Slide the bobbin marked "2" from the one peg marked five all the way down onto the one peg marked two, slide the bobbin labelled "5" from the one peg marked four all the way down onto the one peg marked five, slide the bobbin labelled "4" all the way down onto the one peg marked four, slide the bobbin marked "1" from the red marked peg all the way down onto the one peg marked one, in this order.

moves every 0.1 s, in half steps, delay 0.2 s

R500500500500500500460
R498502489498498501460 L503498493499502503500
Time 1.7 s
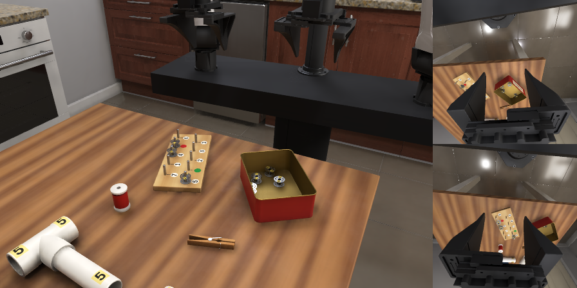C531 R495558450501600500590499456075 L551558426499600499589500455075

R497502472496494500460 L510492482497502507500
R494504448492490502479 L525492464495504508500
R490504422488484503500 L545490444
R483508391482480504500 L567490422
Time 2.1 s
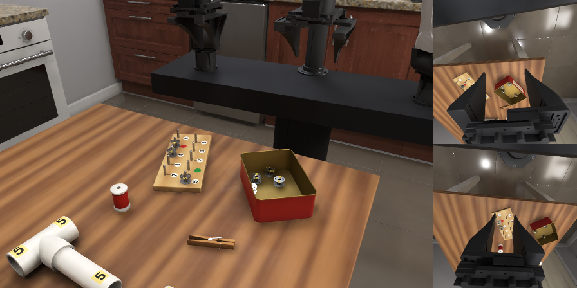C531 R495558450501600500590499457032 L551558426499600499589500455075

R473514369475476506500 L582488405
R468526353472474508500 L588490402496504505500
R465540343470472509500 L587492405
R462556335470470512500 L576494421497510502500
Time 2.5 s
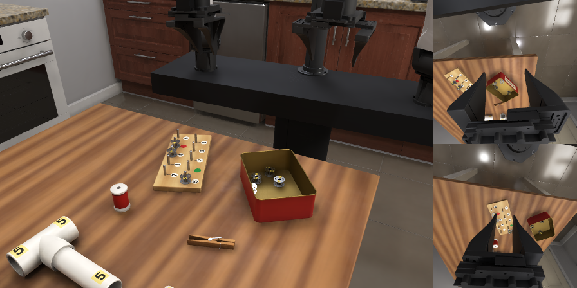C531 R493560435501600493594497465032 L561557413498600498591501458075

R461568329470468512500 L561494442
R463576325470468512500 L543494462
R464580323468466513500
R465582324467466511500
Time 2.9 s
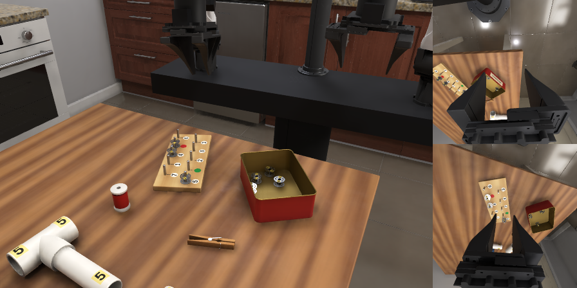C531 R490568416499599483597497476032 L569557404498600497590500456075

R471584330467466508500
R474584342469468507500
R477584359471472506500
R481586389477476505500
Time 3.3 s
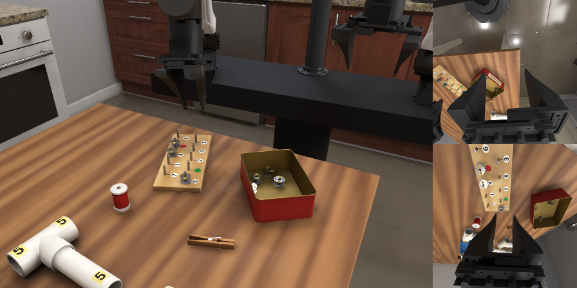C531 R487579396499596473599498489032 L570557404498600497589500454075

R487588426485480502500
R492578453491486501500
R494562471496490500500
R496546482
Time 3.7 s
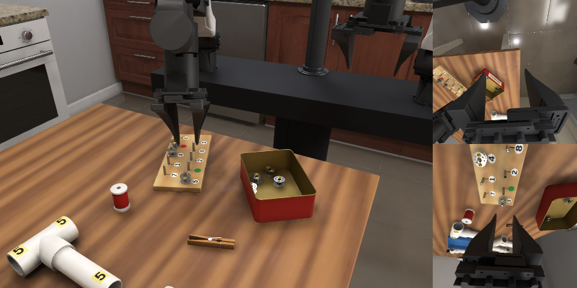C531 R486588388499595468600499497032 L570557404498600497589500454075

hold
hold
hold
R499530503
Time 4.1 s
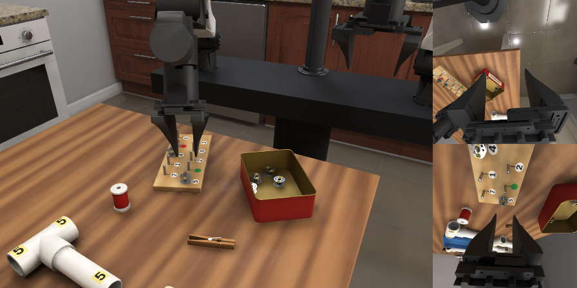C531 R485590385499594465600500498032 L570557404498600497589500454075

R502536503505494497500
R506544501506492499500
R505556497504488500500
R503566493504486502500
R500574493502484503500
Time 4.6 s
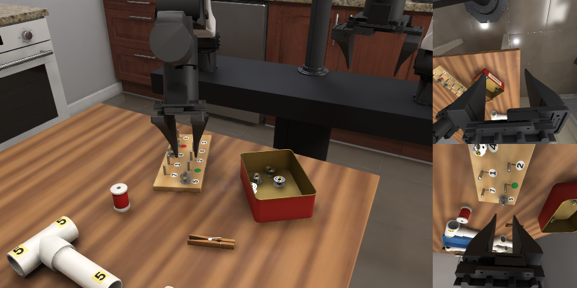C531 R485591385500594465600500499032 L570557404498600497589500454075

R497580495502484503500
R497578499501486502500
R499574503
R501564506503492501500
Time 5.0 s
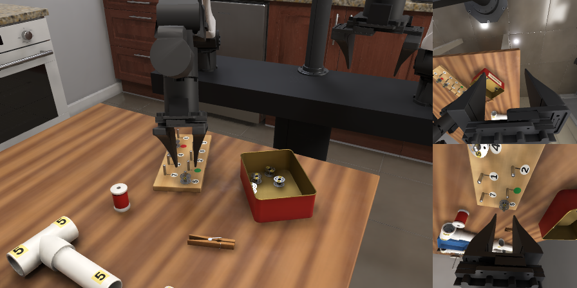C531 R485597384500594466600502504032 L570557404498600497589500454075

R502552508
hold
hold
hold
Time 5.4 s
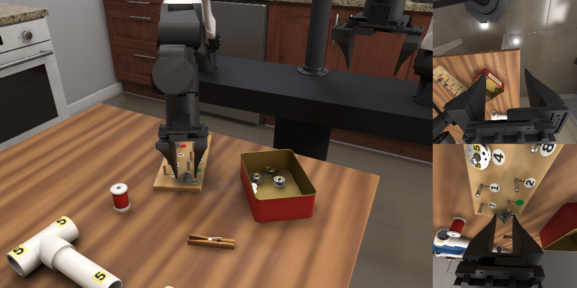C531 R485602385500594466600503507032 L570557404498600497589500454075

hold
R503528505503496498468
hold
hold
hold
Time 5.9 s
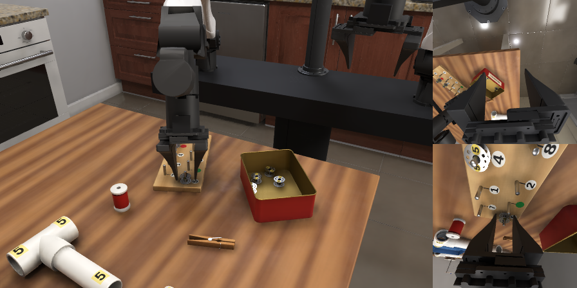C531 R485603384500594465600503507020 L570557404498600497589500454075

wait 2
R502488499499498498500
R500452493494498499500
R500432493
R500414493
R500398493
R501390494
R509404506490502499500
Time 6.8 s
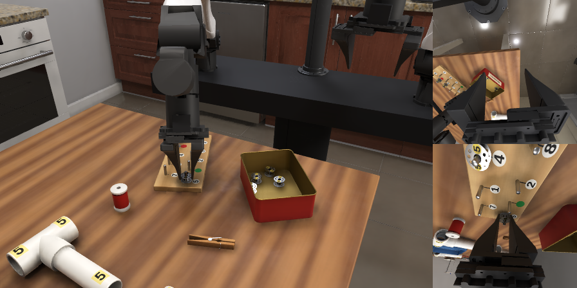C531 R485601384500594466600502507019 L570557404498600497589500454075

R515424521490504499500
R517446546494508499500
R518468571497512499500
R516488584500514500500
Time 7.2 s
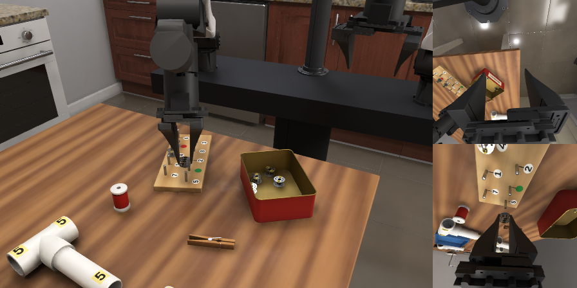C531 R485591384500593463600503507019 L570557404498600497589500454075

R513500583498516501500
R509500565
R503498543492512502500
R502492518489510502500
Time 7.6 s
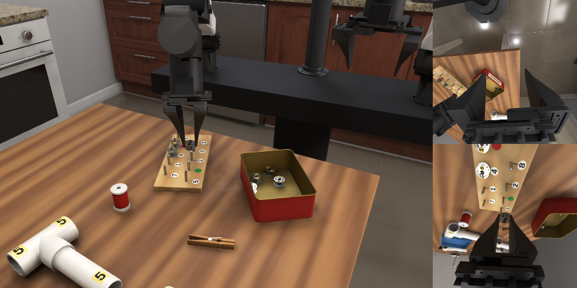C531 R487591399499595467600501502019 L570557404498600497589500454075

R500488500
hold
hold
hold
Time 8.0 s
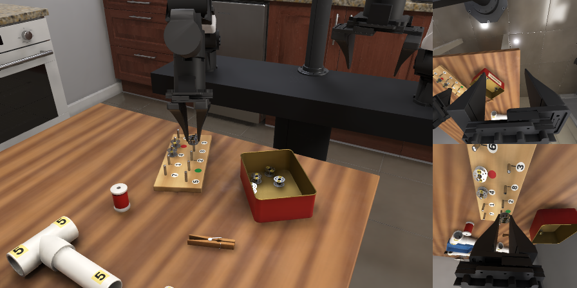C531 R487592402498594467600502499019 L570557404498600497589500454075

R500484493
hold
hold
R500498496495496503500
R500508496495488503500
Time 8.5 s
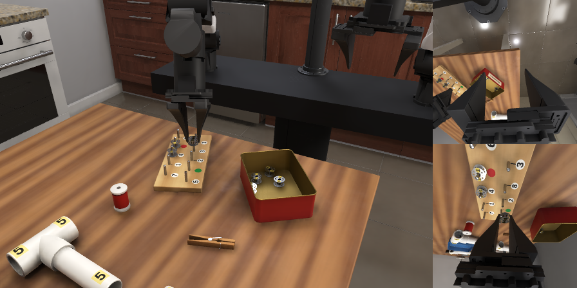C531 R488592401498594466600501499019 L570557404498600497589500454075

R500514496496482505500
R498518497495478508500
R497518499495476508500
R496518500497478507500
R498516504497480507500
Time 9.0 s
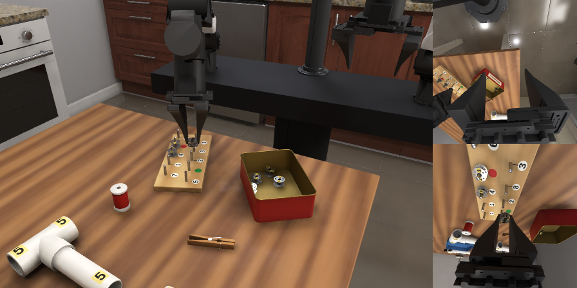C531 R487593401499594465600503503019 L570557404498600497589500454075

R499512503
R500508500498488504500
R502504499
R502498496
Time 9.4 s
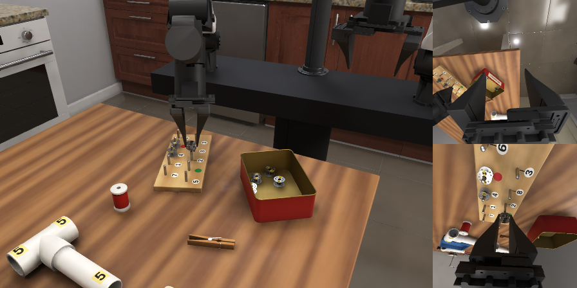C531 R486596402499594465599505510019 L570557404498600497589500454075

R503494493
hold
hold
R504494488496498500500
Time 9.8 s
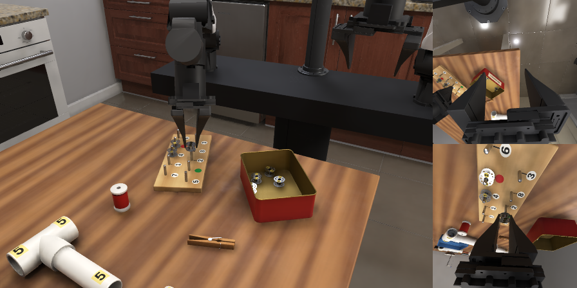C531 R486596402499594465599506512019 L570557404498600497589500454075

R506494482494498499500
R505494481
R506494482
R506494487
R505494492497498499500
hold
hold
R503494486494498499500
R505494481
R504494479493498500500
R505494481
R503494486494498499500
R505494492497498499500
hold
R504494495
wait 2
R504498495
R505502497499498498500
R503508498502498499500
R504512500
R506516501503498498500
R506522501506498499500
R505526504
R506530506508500498500
R506532506
R505530504506500499500
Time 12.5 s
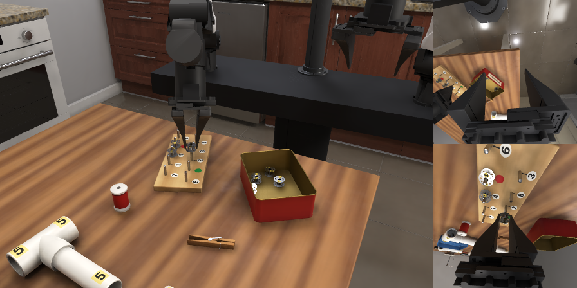C531 R486597402499594466599506512019 L570557404498600497589500454075

R505532504
R505534504
R505536504502500499500
R506534501
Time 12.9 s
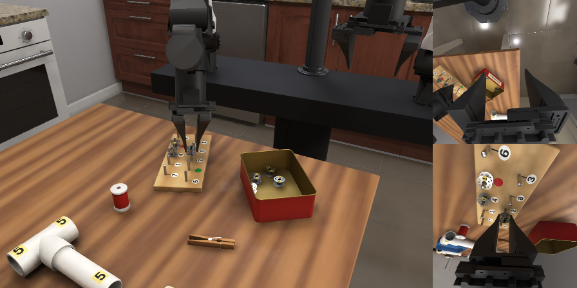C531 R486599403499594467599505512019 L570557404498600497589500454075

R506534501497500499500
R506536501497500499500
R506536501497498499500
R504536502497498499500
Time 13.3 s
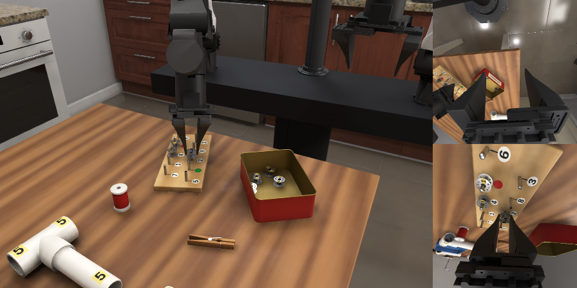C531 R486601403499594466599506512019 L570557404498600497589500454075

R504534502497498499500
R503532505
R504532507
hold
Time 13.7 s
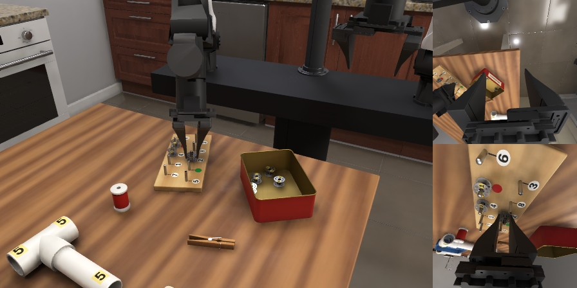C531 R486603402499593464599506512019 L570557404498600497589500454075

hold
R505518504502500499513
R504504500
R507482496499498498500
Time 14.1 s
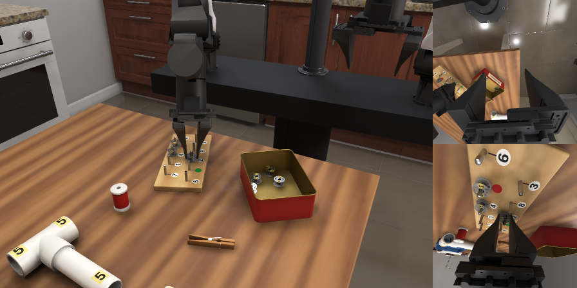C531 R486603402498593463599507511032 L570557404498600497589500454075

R506460494498498497500
R507442496
R504428495496500498500
R494416494496506498500
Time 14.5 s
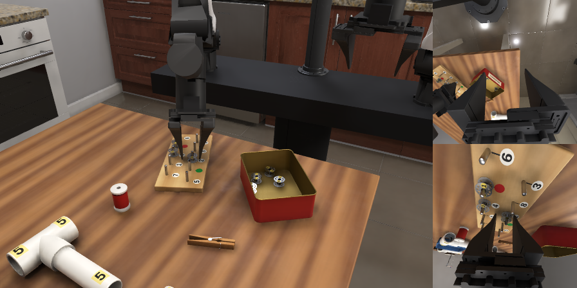C531 R486602402498593464599506512032 L570557404498600497589500454075

R482412494494512499500
R469424503498522497500
R458446516502530496500
R446474538509536495500
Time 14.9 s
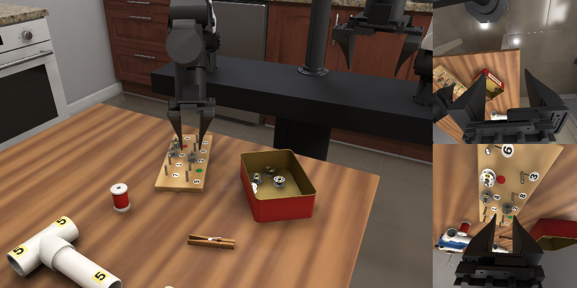C531 R485594401498593462599506509032 L570557404498600497589500454075

R444498553515540493500
R450522549515536493500
R461542543516530495500
R475546536514522496500
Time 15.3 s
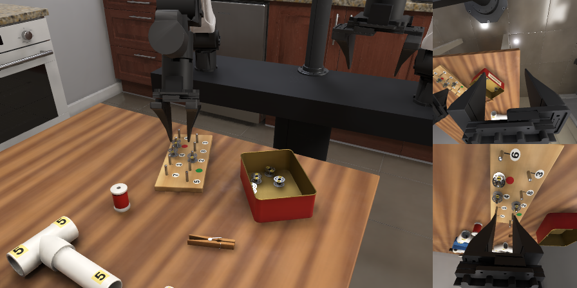C531 R478594405495594467600503494032 L570557404498600497589500454075

R488542526
R494538518
hold
hold
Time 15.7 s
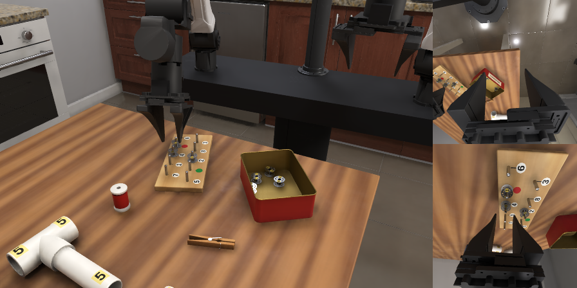C531 R476597408495595470599502488032 L570557404498600497589500454075

hold
R500516500499504498500
R506514494494504499500
R506520491492504498500
R506526491489506497500
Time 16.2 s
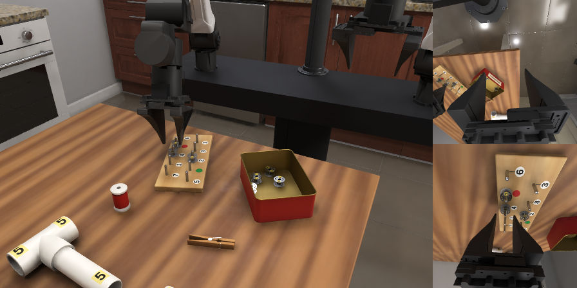C531 R476597408495595471599502488032 L570557404498600497589500454075

R505532492
R502534496490506499500
R503530501492504498500
R504526502494504499500
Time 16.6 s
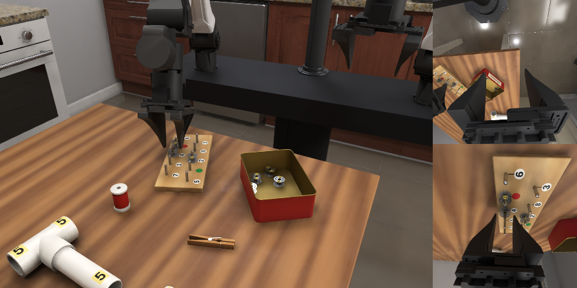C531 R477601408495595468599501486032 L570557404498600497589500454075

hold
hold
hold
hold
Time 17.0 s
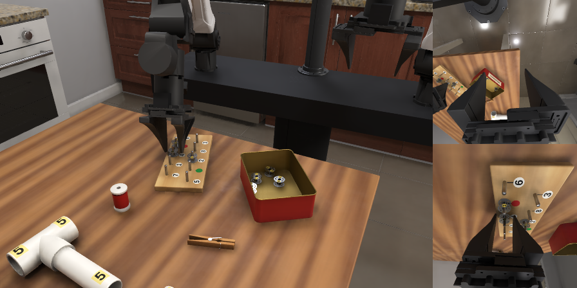C531 R477603408494594467599501485032 L570557404498600497589500454075

R503506501499502498468
hold
hold
hold
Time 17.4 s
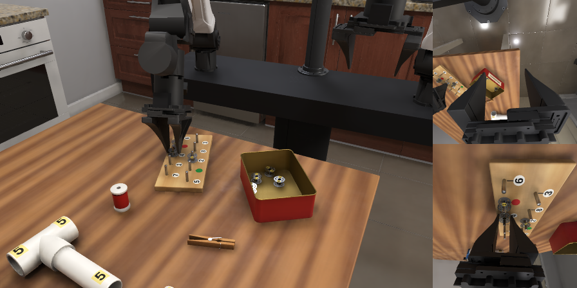C531 R477603408494594466599501485019 L570557404498600497589500454075

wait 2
R501482497497502499500
R500460493494502499500
R500440493
R500424496
R499408494
R500404493494500499500
R507430493501498497500
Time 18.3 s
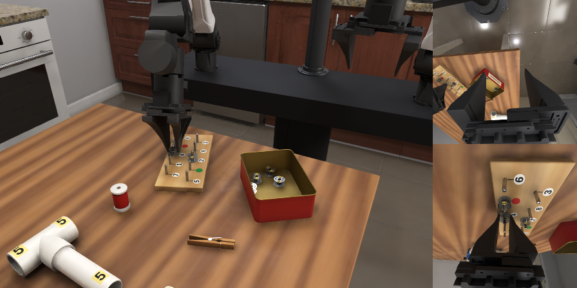C531 R477600408494594466599501485019 L570557404498600497589500454075

R515464491508496498500
R524486478510494496500
R532500460510490496500
R545512435510484496500
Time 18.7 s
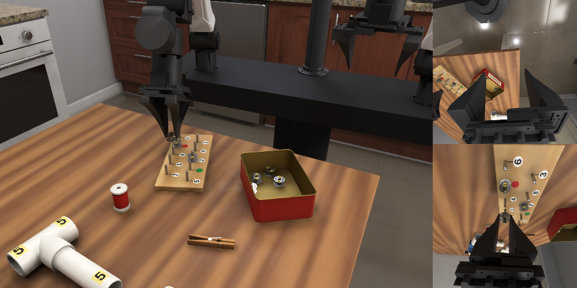C531 R477591406494593465599501485019 L570557404498600497589500454075

R556518419510478494500
R558520411509476495500
R555518410507478493500
R547518427506480494500
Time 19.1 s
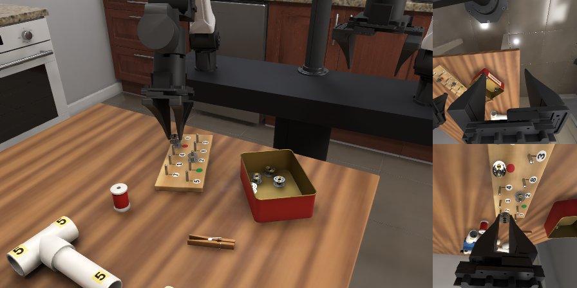C531 R482591395497594466600500492019 L570557404498600497589500454075

R535524450
R524532478
R514538501511492498500
R510536508
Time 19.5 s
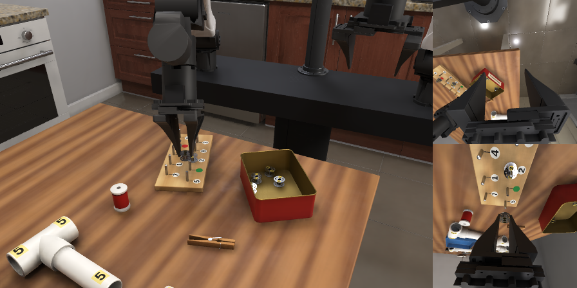C531 R486591385500593464600499498019 L570557404498600497589500454075

hold
hold
hold
R504514500500492500500
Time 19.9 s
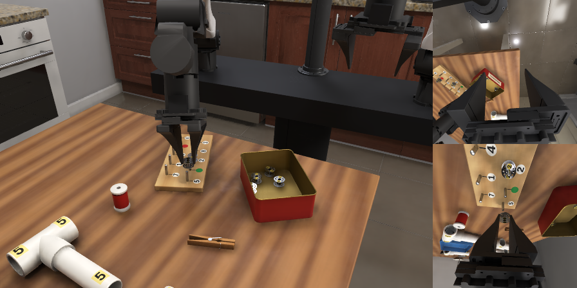C531 R487594385501594466600499499019 L570557404498600497589500454075

R502512496497488502500
R501514494498484504500
R499516494496482505500
R501516497498482504500
R502516499
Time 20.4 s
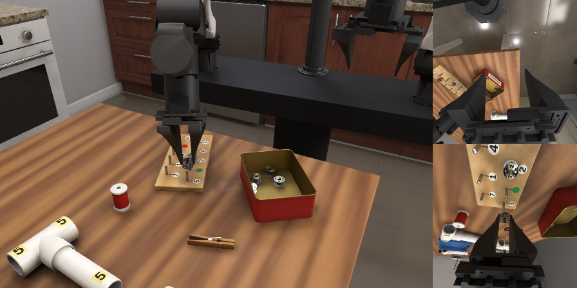C531 R486594384501594466600500502019 L570557404498600497589500454075

hold
hold
R504506500
R504504500
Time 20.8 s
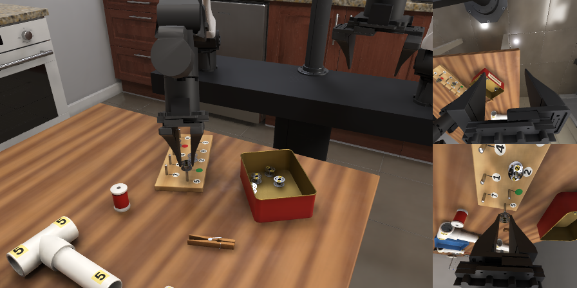C531 R486595384501594465600502507019 L570557404498600497589500454075

R504502500
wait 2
R504506500
R506510501502496499500
R507514503503498498500
R507520503
R508524505506498499500
R507530507
R507534507508498498500
R507538507
R506540510510498496500
R508542509
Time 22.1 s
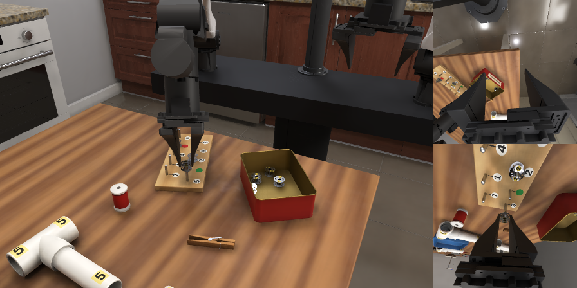C531 R486595384501594466600502507019 L570557404498600497589500454075

R507540507508498498500
R508540505
R508542505503498498500
R508544502
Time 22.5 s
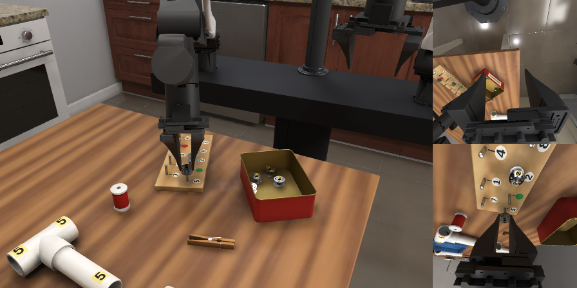C531 R486598385501595468600501507019 L570557404498600497589500454075

R507542500501498497500
R507542500499498498500
R507542500
R506542501
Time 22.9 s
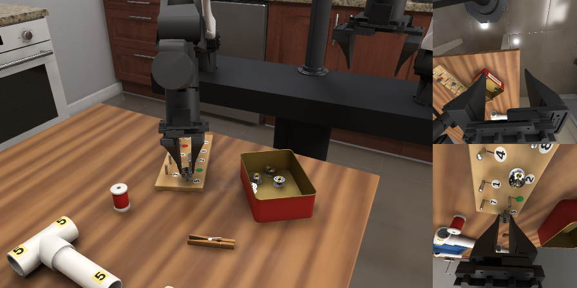C531 R486600385501595467600501507019 L570557404498600497589500454075

R506540501
R507538503
R508540505
hold
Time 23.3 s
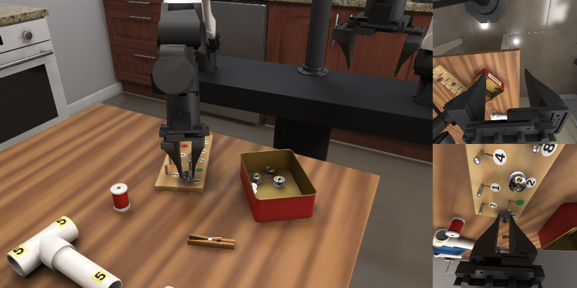C531 R486602385501594466600502507019 L570557404498600497589500454075

hold
hold
R507520503502500499510
R507506500501500497508
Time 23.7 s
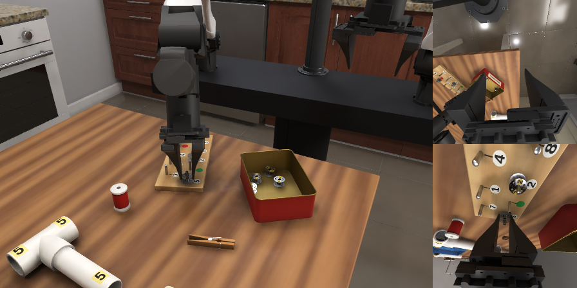C531 R486602385501594466600502507019 L570557404498600497589500454075

R505480497499500498500
R503454493496498498500
R504434495
R504416495
R507398493
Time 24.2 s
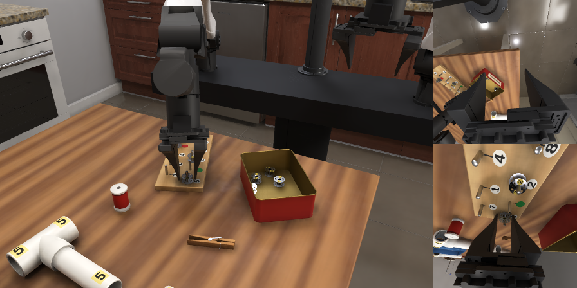C531 R486602385501594467600502507027 L570557404498600497589500454075

R512388493
R524390493492494498500
R539404495492492498500
R566424500493490500500
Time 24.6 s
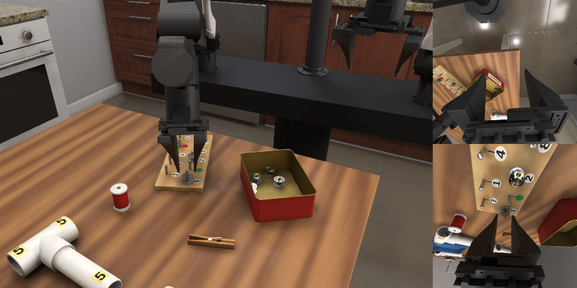C531 R486594384501594466600502507027 L570557404498600497589500454075

R594450504496490500500
R621484510501486502500
R641508512506484501500
R650514511506482501500
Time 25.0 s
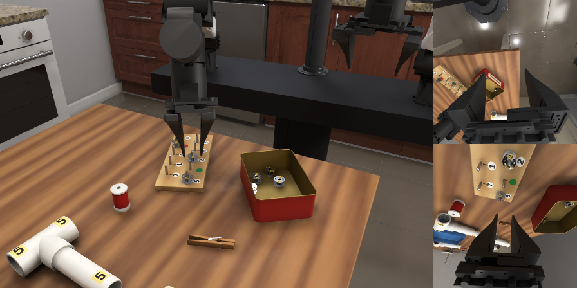C531 R492588384503593464599502512027 L570557404498600497589500454075

R649518510504482502500
R638520507504484502500
R621524503504486502500
R595524498501490502500
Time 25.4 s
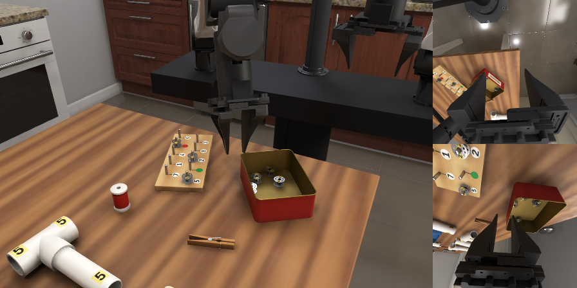C531 R515588385507593465597501523027 L570557404498600497589500454075

R571524494498494501500
R541528498501498502500
R518532506505502504500
R502532503
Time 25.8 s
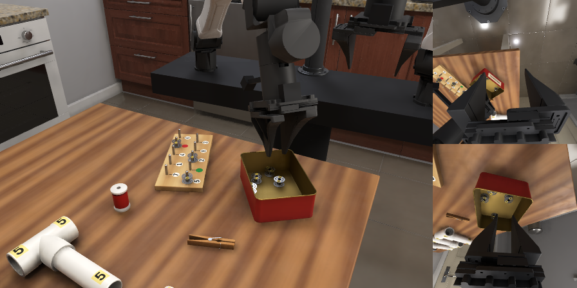C531 R528590385510593466595501530027 L570557404498600497589500454075

hold
hold
hold
R500524496499496503505
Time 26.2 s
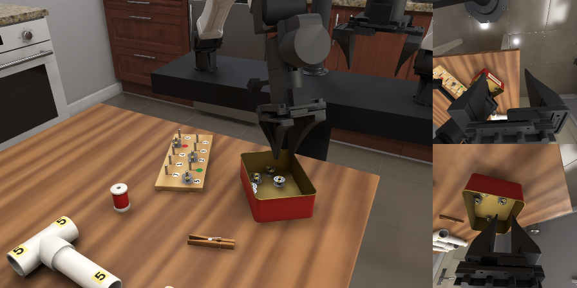C531 R529591386509594467596501529027 L570557404498600497589500454075

R502532492499490503500
R500548488499482506500
R499566487498476508500
R495584489499472510500
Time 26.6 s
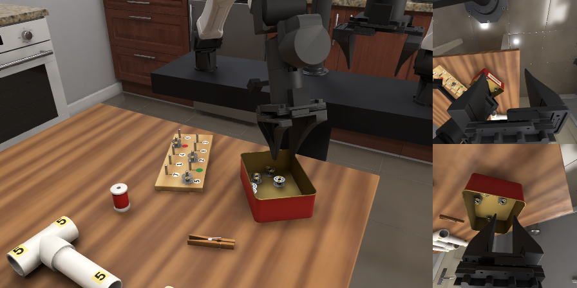C531 R529592385510593465595502532032 L570557404498600497589500454075

R493594493499472510500
R492592498
R492580502501484506500
R495564503502488503500
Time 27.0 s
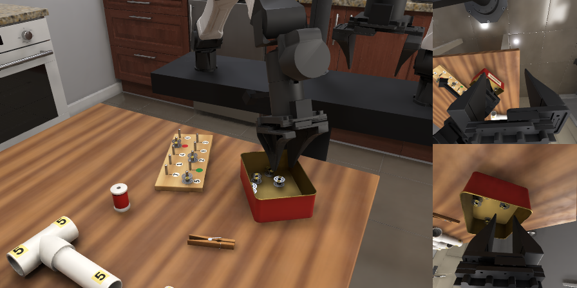C531 R528599384510593466592505540032 L570557404498600497589500454075

R497550502502492503500
R498540504
hold
hold
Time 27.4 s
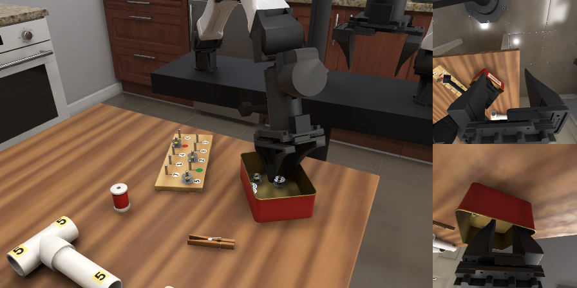C531 R528603384510593466590506543032 L570557404498600497589500454075

hold
R497530507506498501468
hold
hold
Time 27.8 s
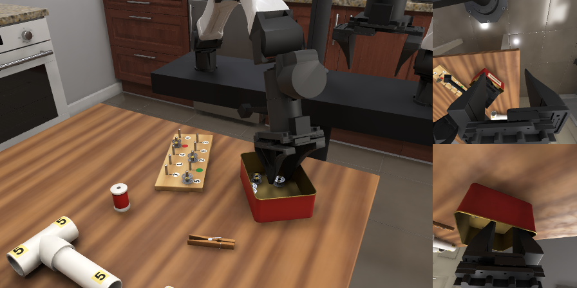C531 R528604384510593466590506543020 L570557404498600497589500454075

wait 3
R502490499500498500500
R503454493494498499500
R503428493
R502408496
R501386494
R499372491
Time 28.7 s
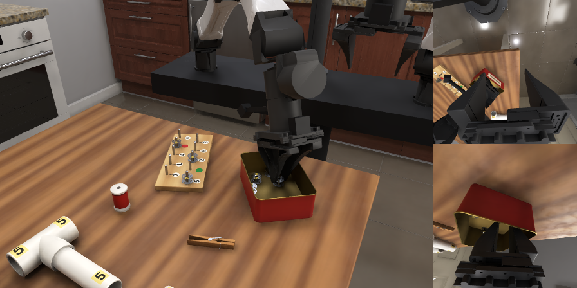C531 R527603385510594467590506544019 L570557404498600497589500454075

R488370491490500499500
R472382496491504501500
R451414511494514501500
R425446527496526500500
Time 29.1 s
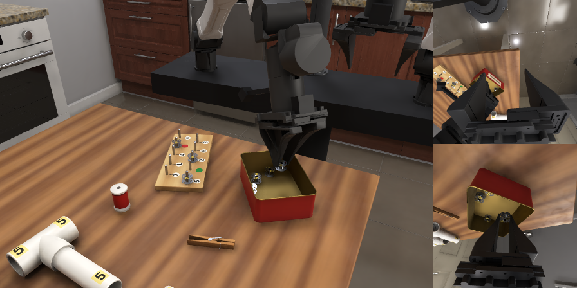C531 R527591383510593464590507543019 L570557404498600497589500454075

R396470540498536501500
R370488556500544500500
R356494560498550501500
R354492557494552501500
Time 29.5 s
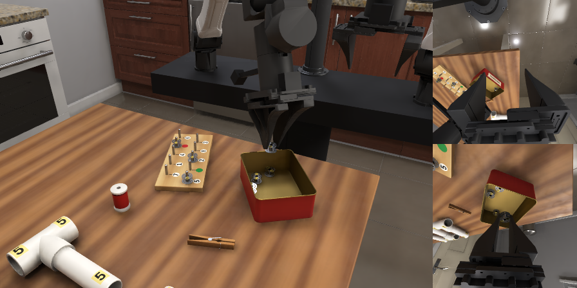C531 R518587389507593465594506534019 L570557404498600497589500454075

R355486554490552504500
R356482553489550502500
R362482550489548502500
R368486548490546504500
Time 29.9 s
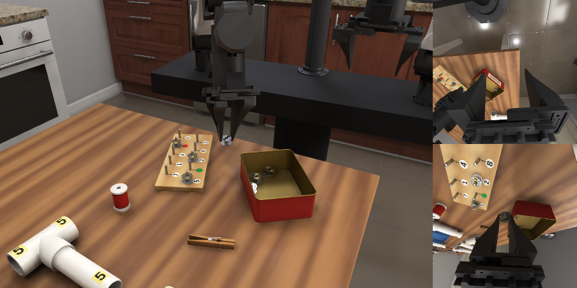C531 R496588400497594467599507511019 L570557404498600497589500454075

R382494542490542504500
R403504536493536504500
R432526527498526504500
R457546522504518502500
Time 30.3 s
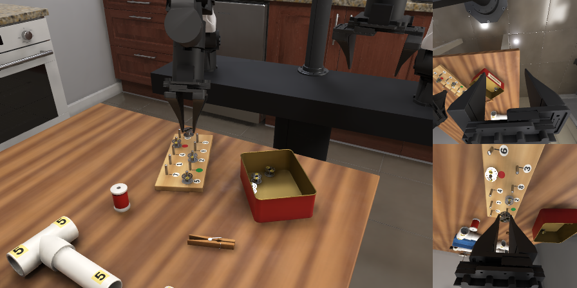C531 R480589407490594468599508493019 L571557404498600497589500454075

R477546512
R488542507
hold
R495532503503504501500
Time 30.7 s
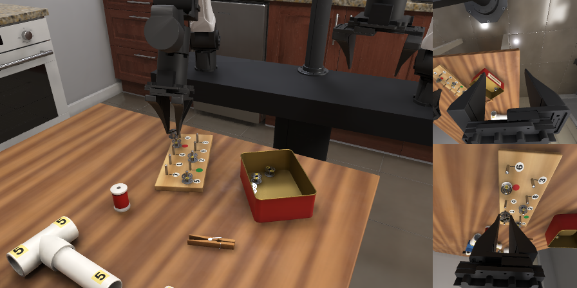C531 R477592409489594469599508489019 L570557404498600497589500454075

hold
hold
hold
hold
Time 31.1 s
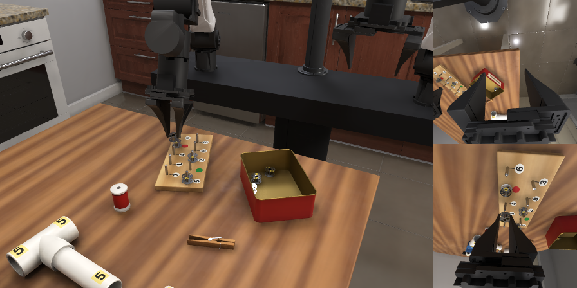C531 R477594409489594469599508488019 L571557404498600497589500454075

R497516499498498501500
R499514494497492502500
R498516492495490503500
R497518495495488503500
R497518499498488504500
hold
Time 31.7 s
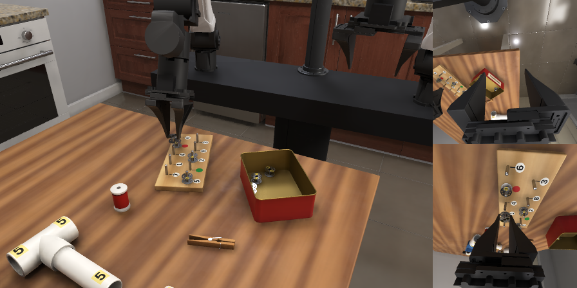C531 R476594408489594468599508490019 L571557404498600497589500454075

R498512501
hold
R498506501
R500504500
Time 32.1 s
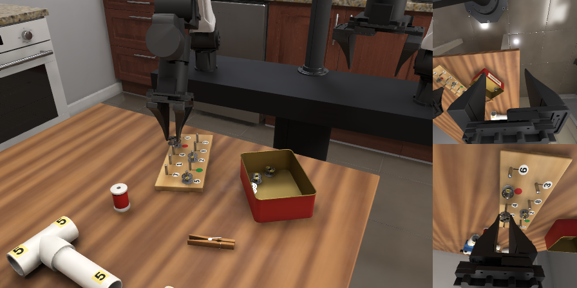C531 R476595408489594467599509493019 L571557404498600497589500454075

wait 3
R502502499499502498500
R504504500501504497500
R504508500
R506512501502506496500
R505518504
R503522505505504497500
R504526507
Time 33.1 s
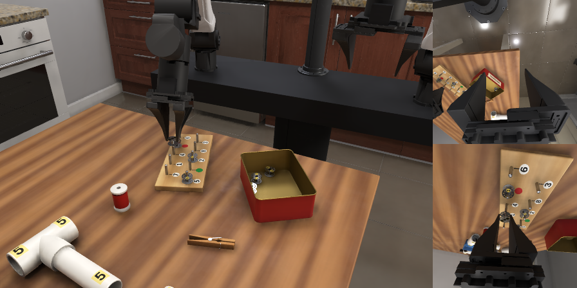C531 R476595408489594466599509492019 L571557404498600497589500454075

R502532508508502498500
R504534510
R502536508510502496500
R504536507
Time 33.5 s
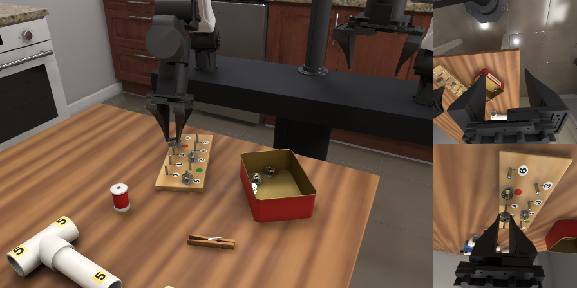C531 R476597408489594468599509492019 L571557404498600497589500454075

R503536505503502498500
R503536505
R504534502499502498500
R503534501497502499500
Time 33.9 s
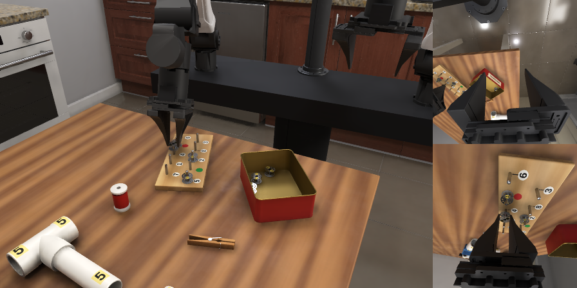C531 R477599408489594469599509492019 L571557404498600497589500454075

R503534501496502498500
R503534501
R503534501496502498500
R504532502
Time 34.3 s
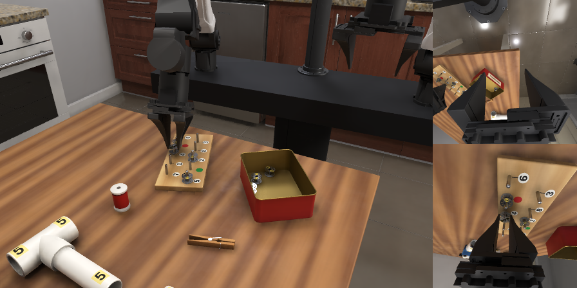C531 R477601408489594468599509492019 L571557404498600497589500454075

R504532502497500499500
R505532504
hold
hold
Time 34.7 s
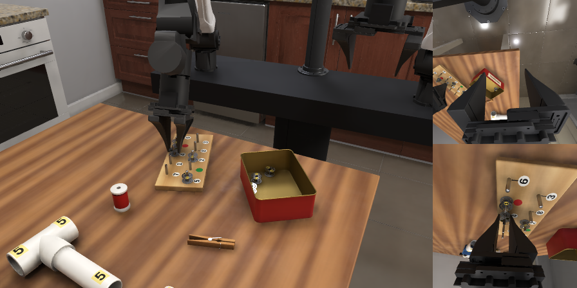C531 R477602408489593466599509492019 L571557404498600497589500454075

R504520502501500497513
R504508500
R503484493499500498500
R501462490497500499500
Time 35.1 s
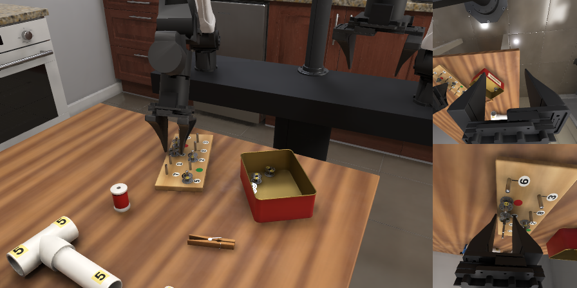C531 R477603408489593465599509492032 L571557404498600497589500454075

R501448490
R501434490496502498500
R504424491495502496500
R508420498493502493500
R510434513494502490500
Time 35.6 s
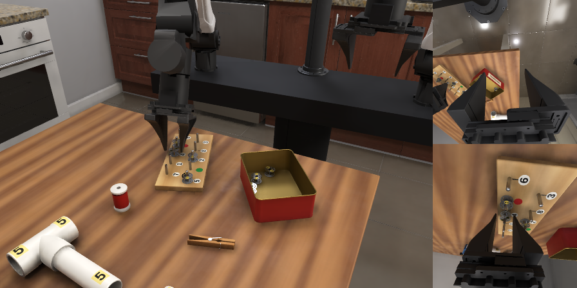C531 R476600408489593466599509491032 L571557404498600497589500454075

R513456529493504488500
R513478544496506486500
R509496558498508485500
R507512557501508486500
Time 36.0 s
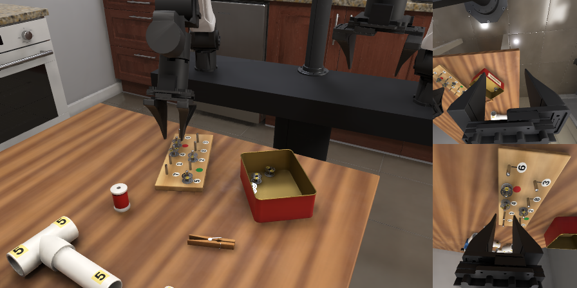C531 R477592409491592463599506491032 L571557404498600497589500454075

R503514540
R504506518
hold
hold
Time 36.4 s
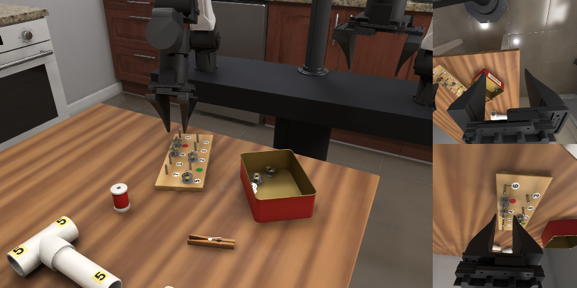C531 R478596418494594467599502488032 L571557404498600497589500454075

hold
R502486492491502496500
hold
R501492494
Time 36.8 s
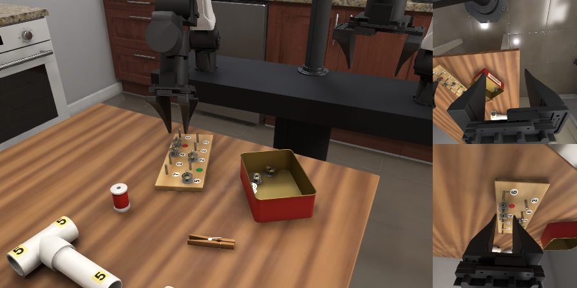C531 R478596417495594466599501488032 L571557404498600497589500454075

R497502488496496500500
R496516482498492501500
R495534489502486503500
R496552500505482504500
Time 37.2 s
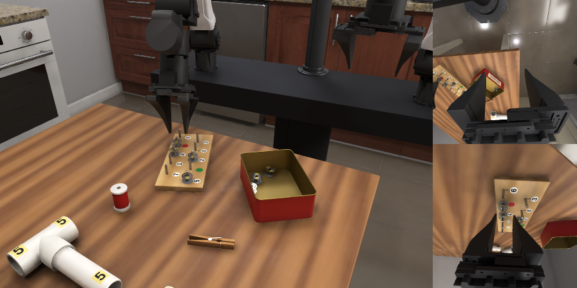C531 R478596417495594465599501489032 L571557404498600497589500454075

R497560507
R500556507503486505500
R501546513502488503500
R501538513504492502500
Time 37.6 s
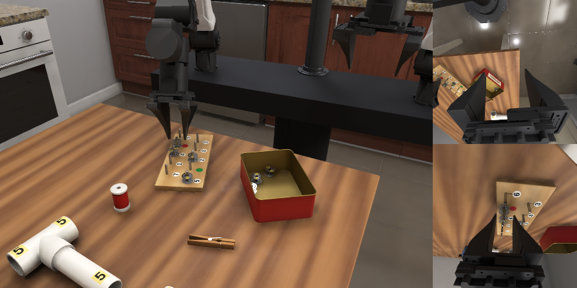C531 R478601417495594467600503495032 L571557404498600497589500454075

R501530509
hold
hold
R501520506502498499468
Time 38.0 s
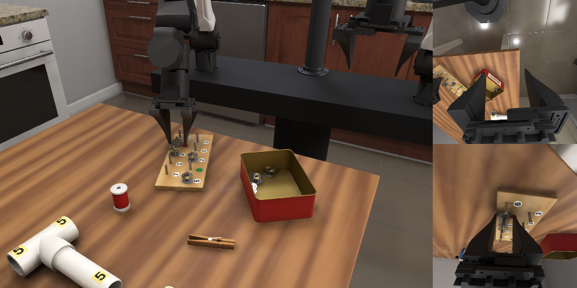C531 R478603418495594467600504496032 L571557404498600497589500454075

hold
hold
hold
hold
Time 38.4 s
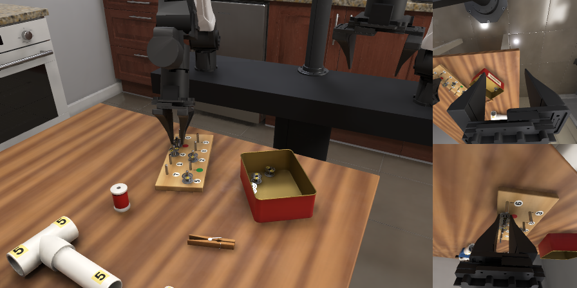C531 R478603417495594466600504496019 L571557404498600497589500454075

hold
R499492498500498500500
R499466491496498500500
R496448490
R498432492
R498416492
R498408492
R498414492
R498428489
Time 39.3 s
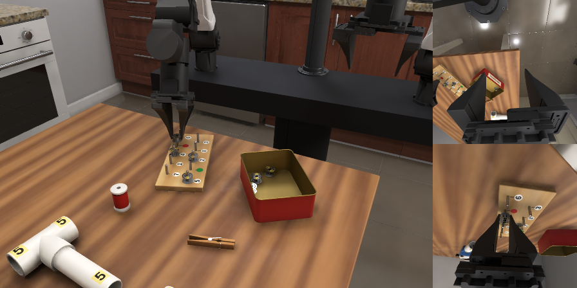C531 R477596417495594465600504496019 L571557404498600497589500454075

R504462483503502501500
R508492474510506501500
R505506455512508500500
R502518435512512500500
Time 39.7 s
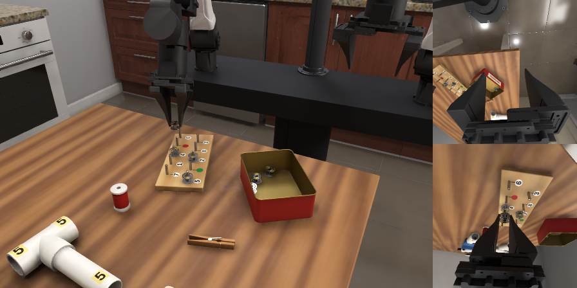C531 R477590415495593464600504496019 L571557404498600497589500454075

R500526427512512500500
R498524428510514501500
R498518440
R498516454
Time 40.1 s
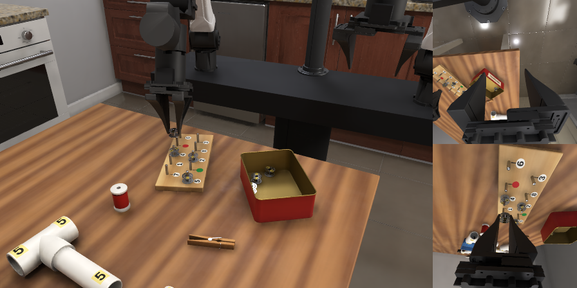C531 R477591405494594467600504493019 L571557404498600497589500454075

R500522477
R501528497
R501528506
R502524508506504501500
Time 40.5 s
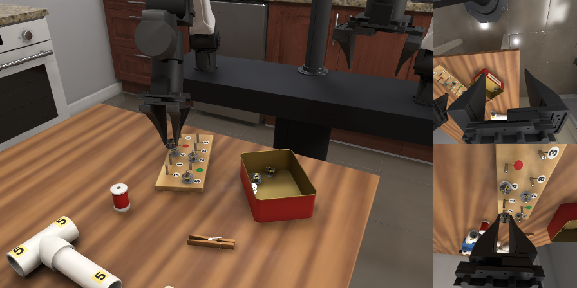C531 R477593399493594467599504490019 L571557404498600497589500454075

R501520506
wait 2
R500516500499496503500
R500516496498488504500
R497518495496484505500
R496522498497482507500
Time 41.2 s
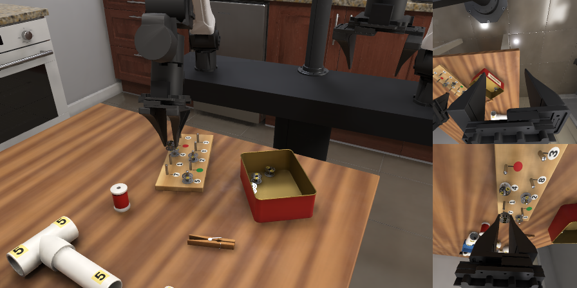C531 R477593399493594468599504489019 L571557404498600497589500454075

R497520499499482506500
R498518501
hold
hold
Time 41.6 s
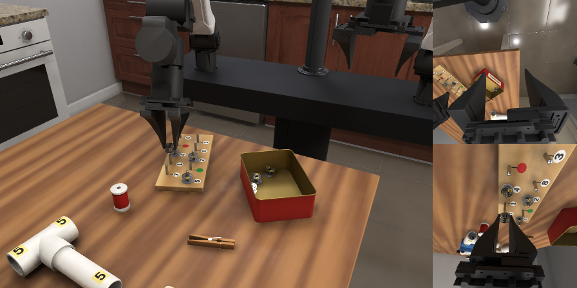C531 R476595399493594467600506495019 L571557404498600497589500454075

R502508499
R502506499
hold
hold
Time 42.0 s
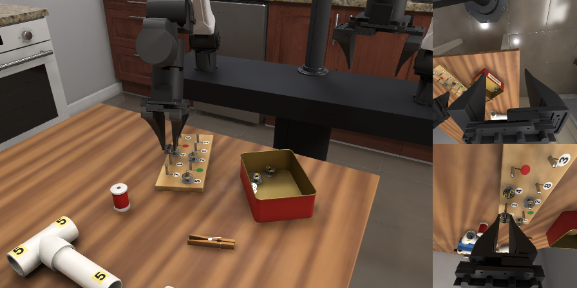C531 R476595399493594466600507497019 L571557404498600497589500454075

R503508501
R504512502503498501500
R504516502504498500500
R505522504
R506526506506500499500
R506530506508500498500
R505534509
R505538509509500499500
R507536507509500499500
R506536506
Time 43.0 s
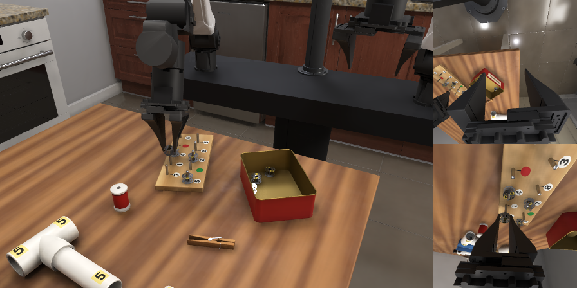C531 R476597399493594468600506497019 L571557404498600497589500454075

R506536506504500500500
R505538504
R506536501500500500500
R504538500497500499500
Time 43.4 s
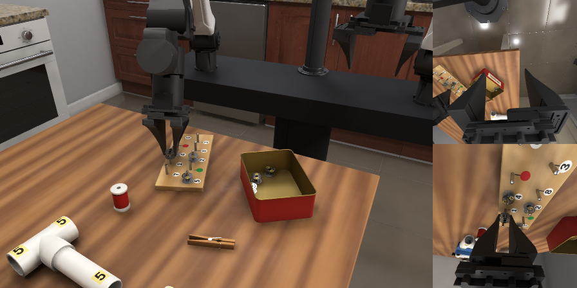C531 R476599400493595469600506497019 L571557404498600497589500454075

R504540500
R504538500497500499500
R504536500
R503536501
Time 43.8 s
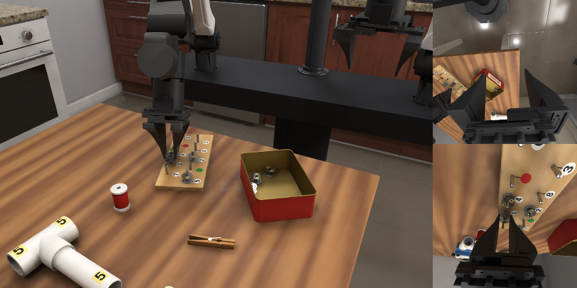C531 R476601400493594468600506497019 L571557404498600497589500454075

R505536504
R506534506
R506532506
hold
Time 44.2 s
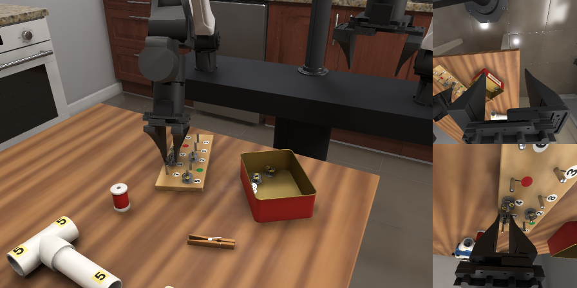C531 R476603399493594466600506497019 L571557404498600497589500454075

hold
R504520502500500500517
R503506498
R504482495499498498500
R505456497499498498500
R506434499
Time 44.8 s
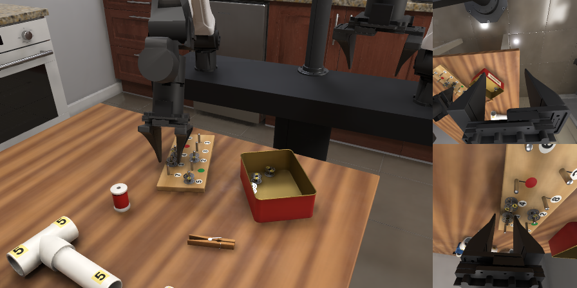C531 R476603399492594466600507497036 L571557404498600497589500454075

R506412501
R507388503
R507372512
R512378535496498498500
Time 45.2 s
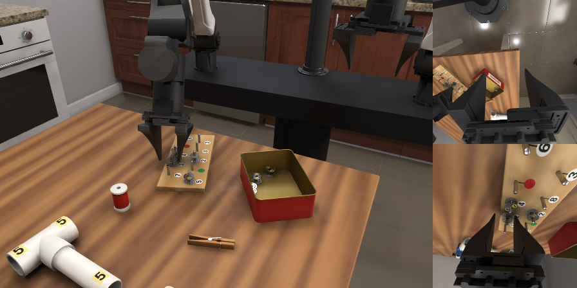C531 R476599400492594468600507497036 L571557404498600497589500454075

R518396560501498497500
R519420566
R520442563
R518470557
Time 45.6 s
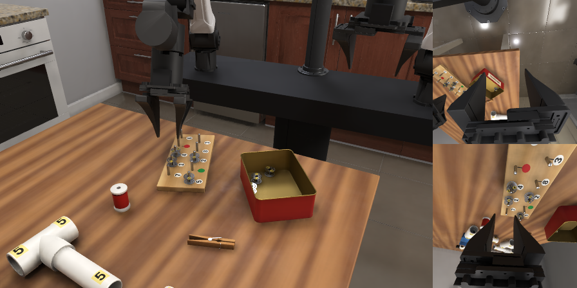C531 R476585402492593464600507497036 L571557404498600497589500454075

R516488542508498498500
hold
hold
hold
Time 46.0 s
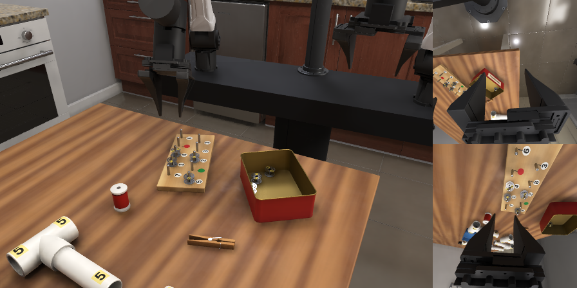C531 R477581407492594466600507497036 L571557404498600497589500454075

hold
hold
hold
hold
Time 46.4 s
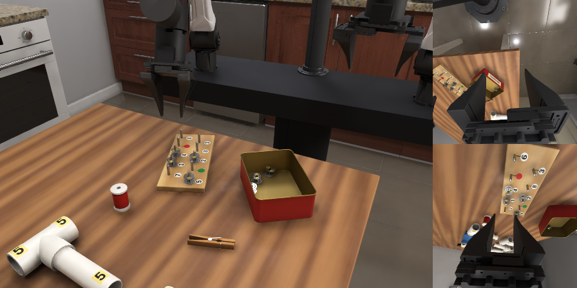C531 R477581408493594467600507498036 L571557404498600497589500454075

hold
hold
hold
hold
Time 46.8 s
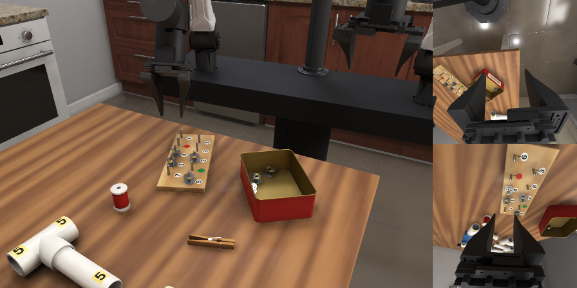C531 R477581408493594467600507498036 L571557404498600497589500454075

hold
hold
hold
hold
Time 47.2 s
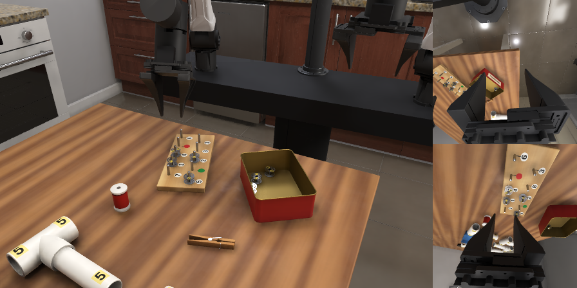C531 R477581408493594467600507498036 L571557404498600497589500454075

done
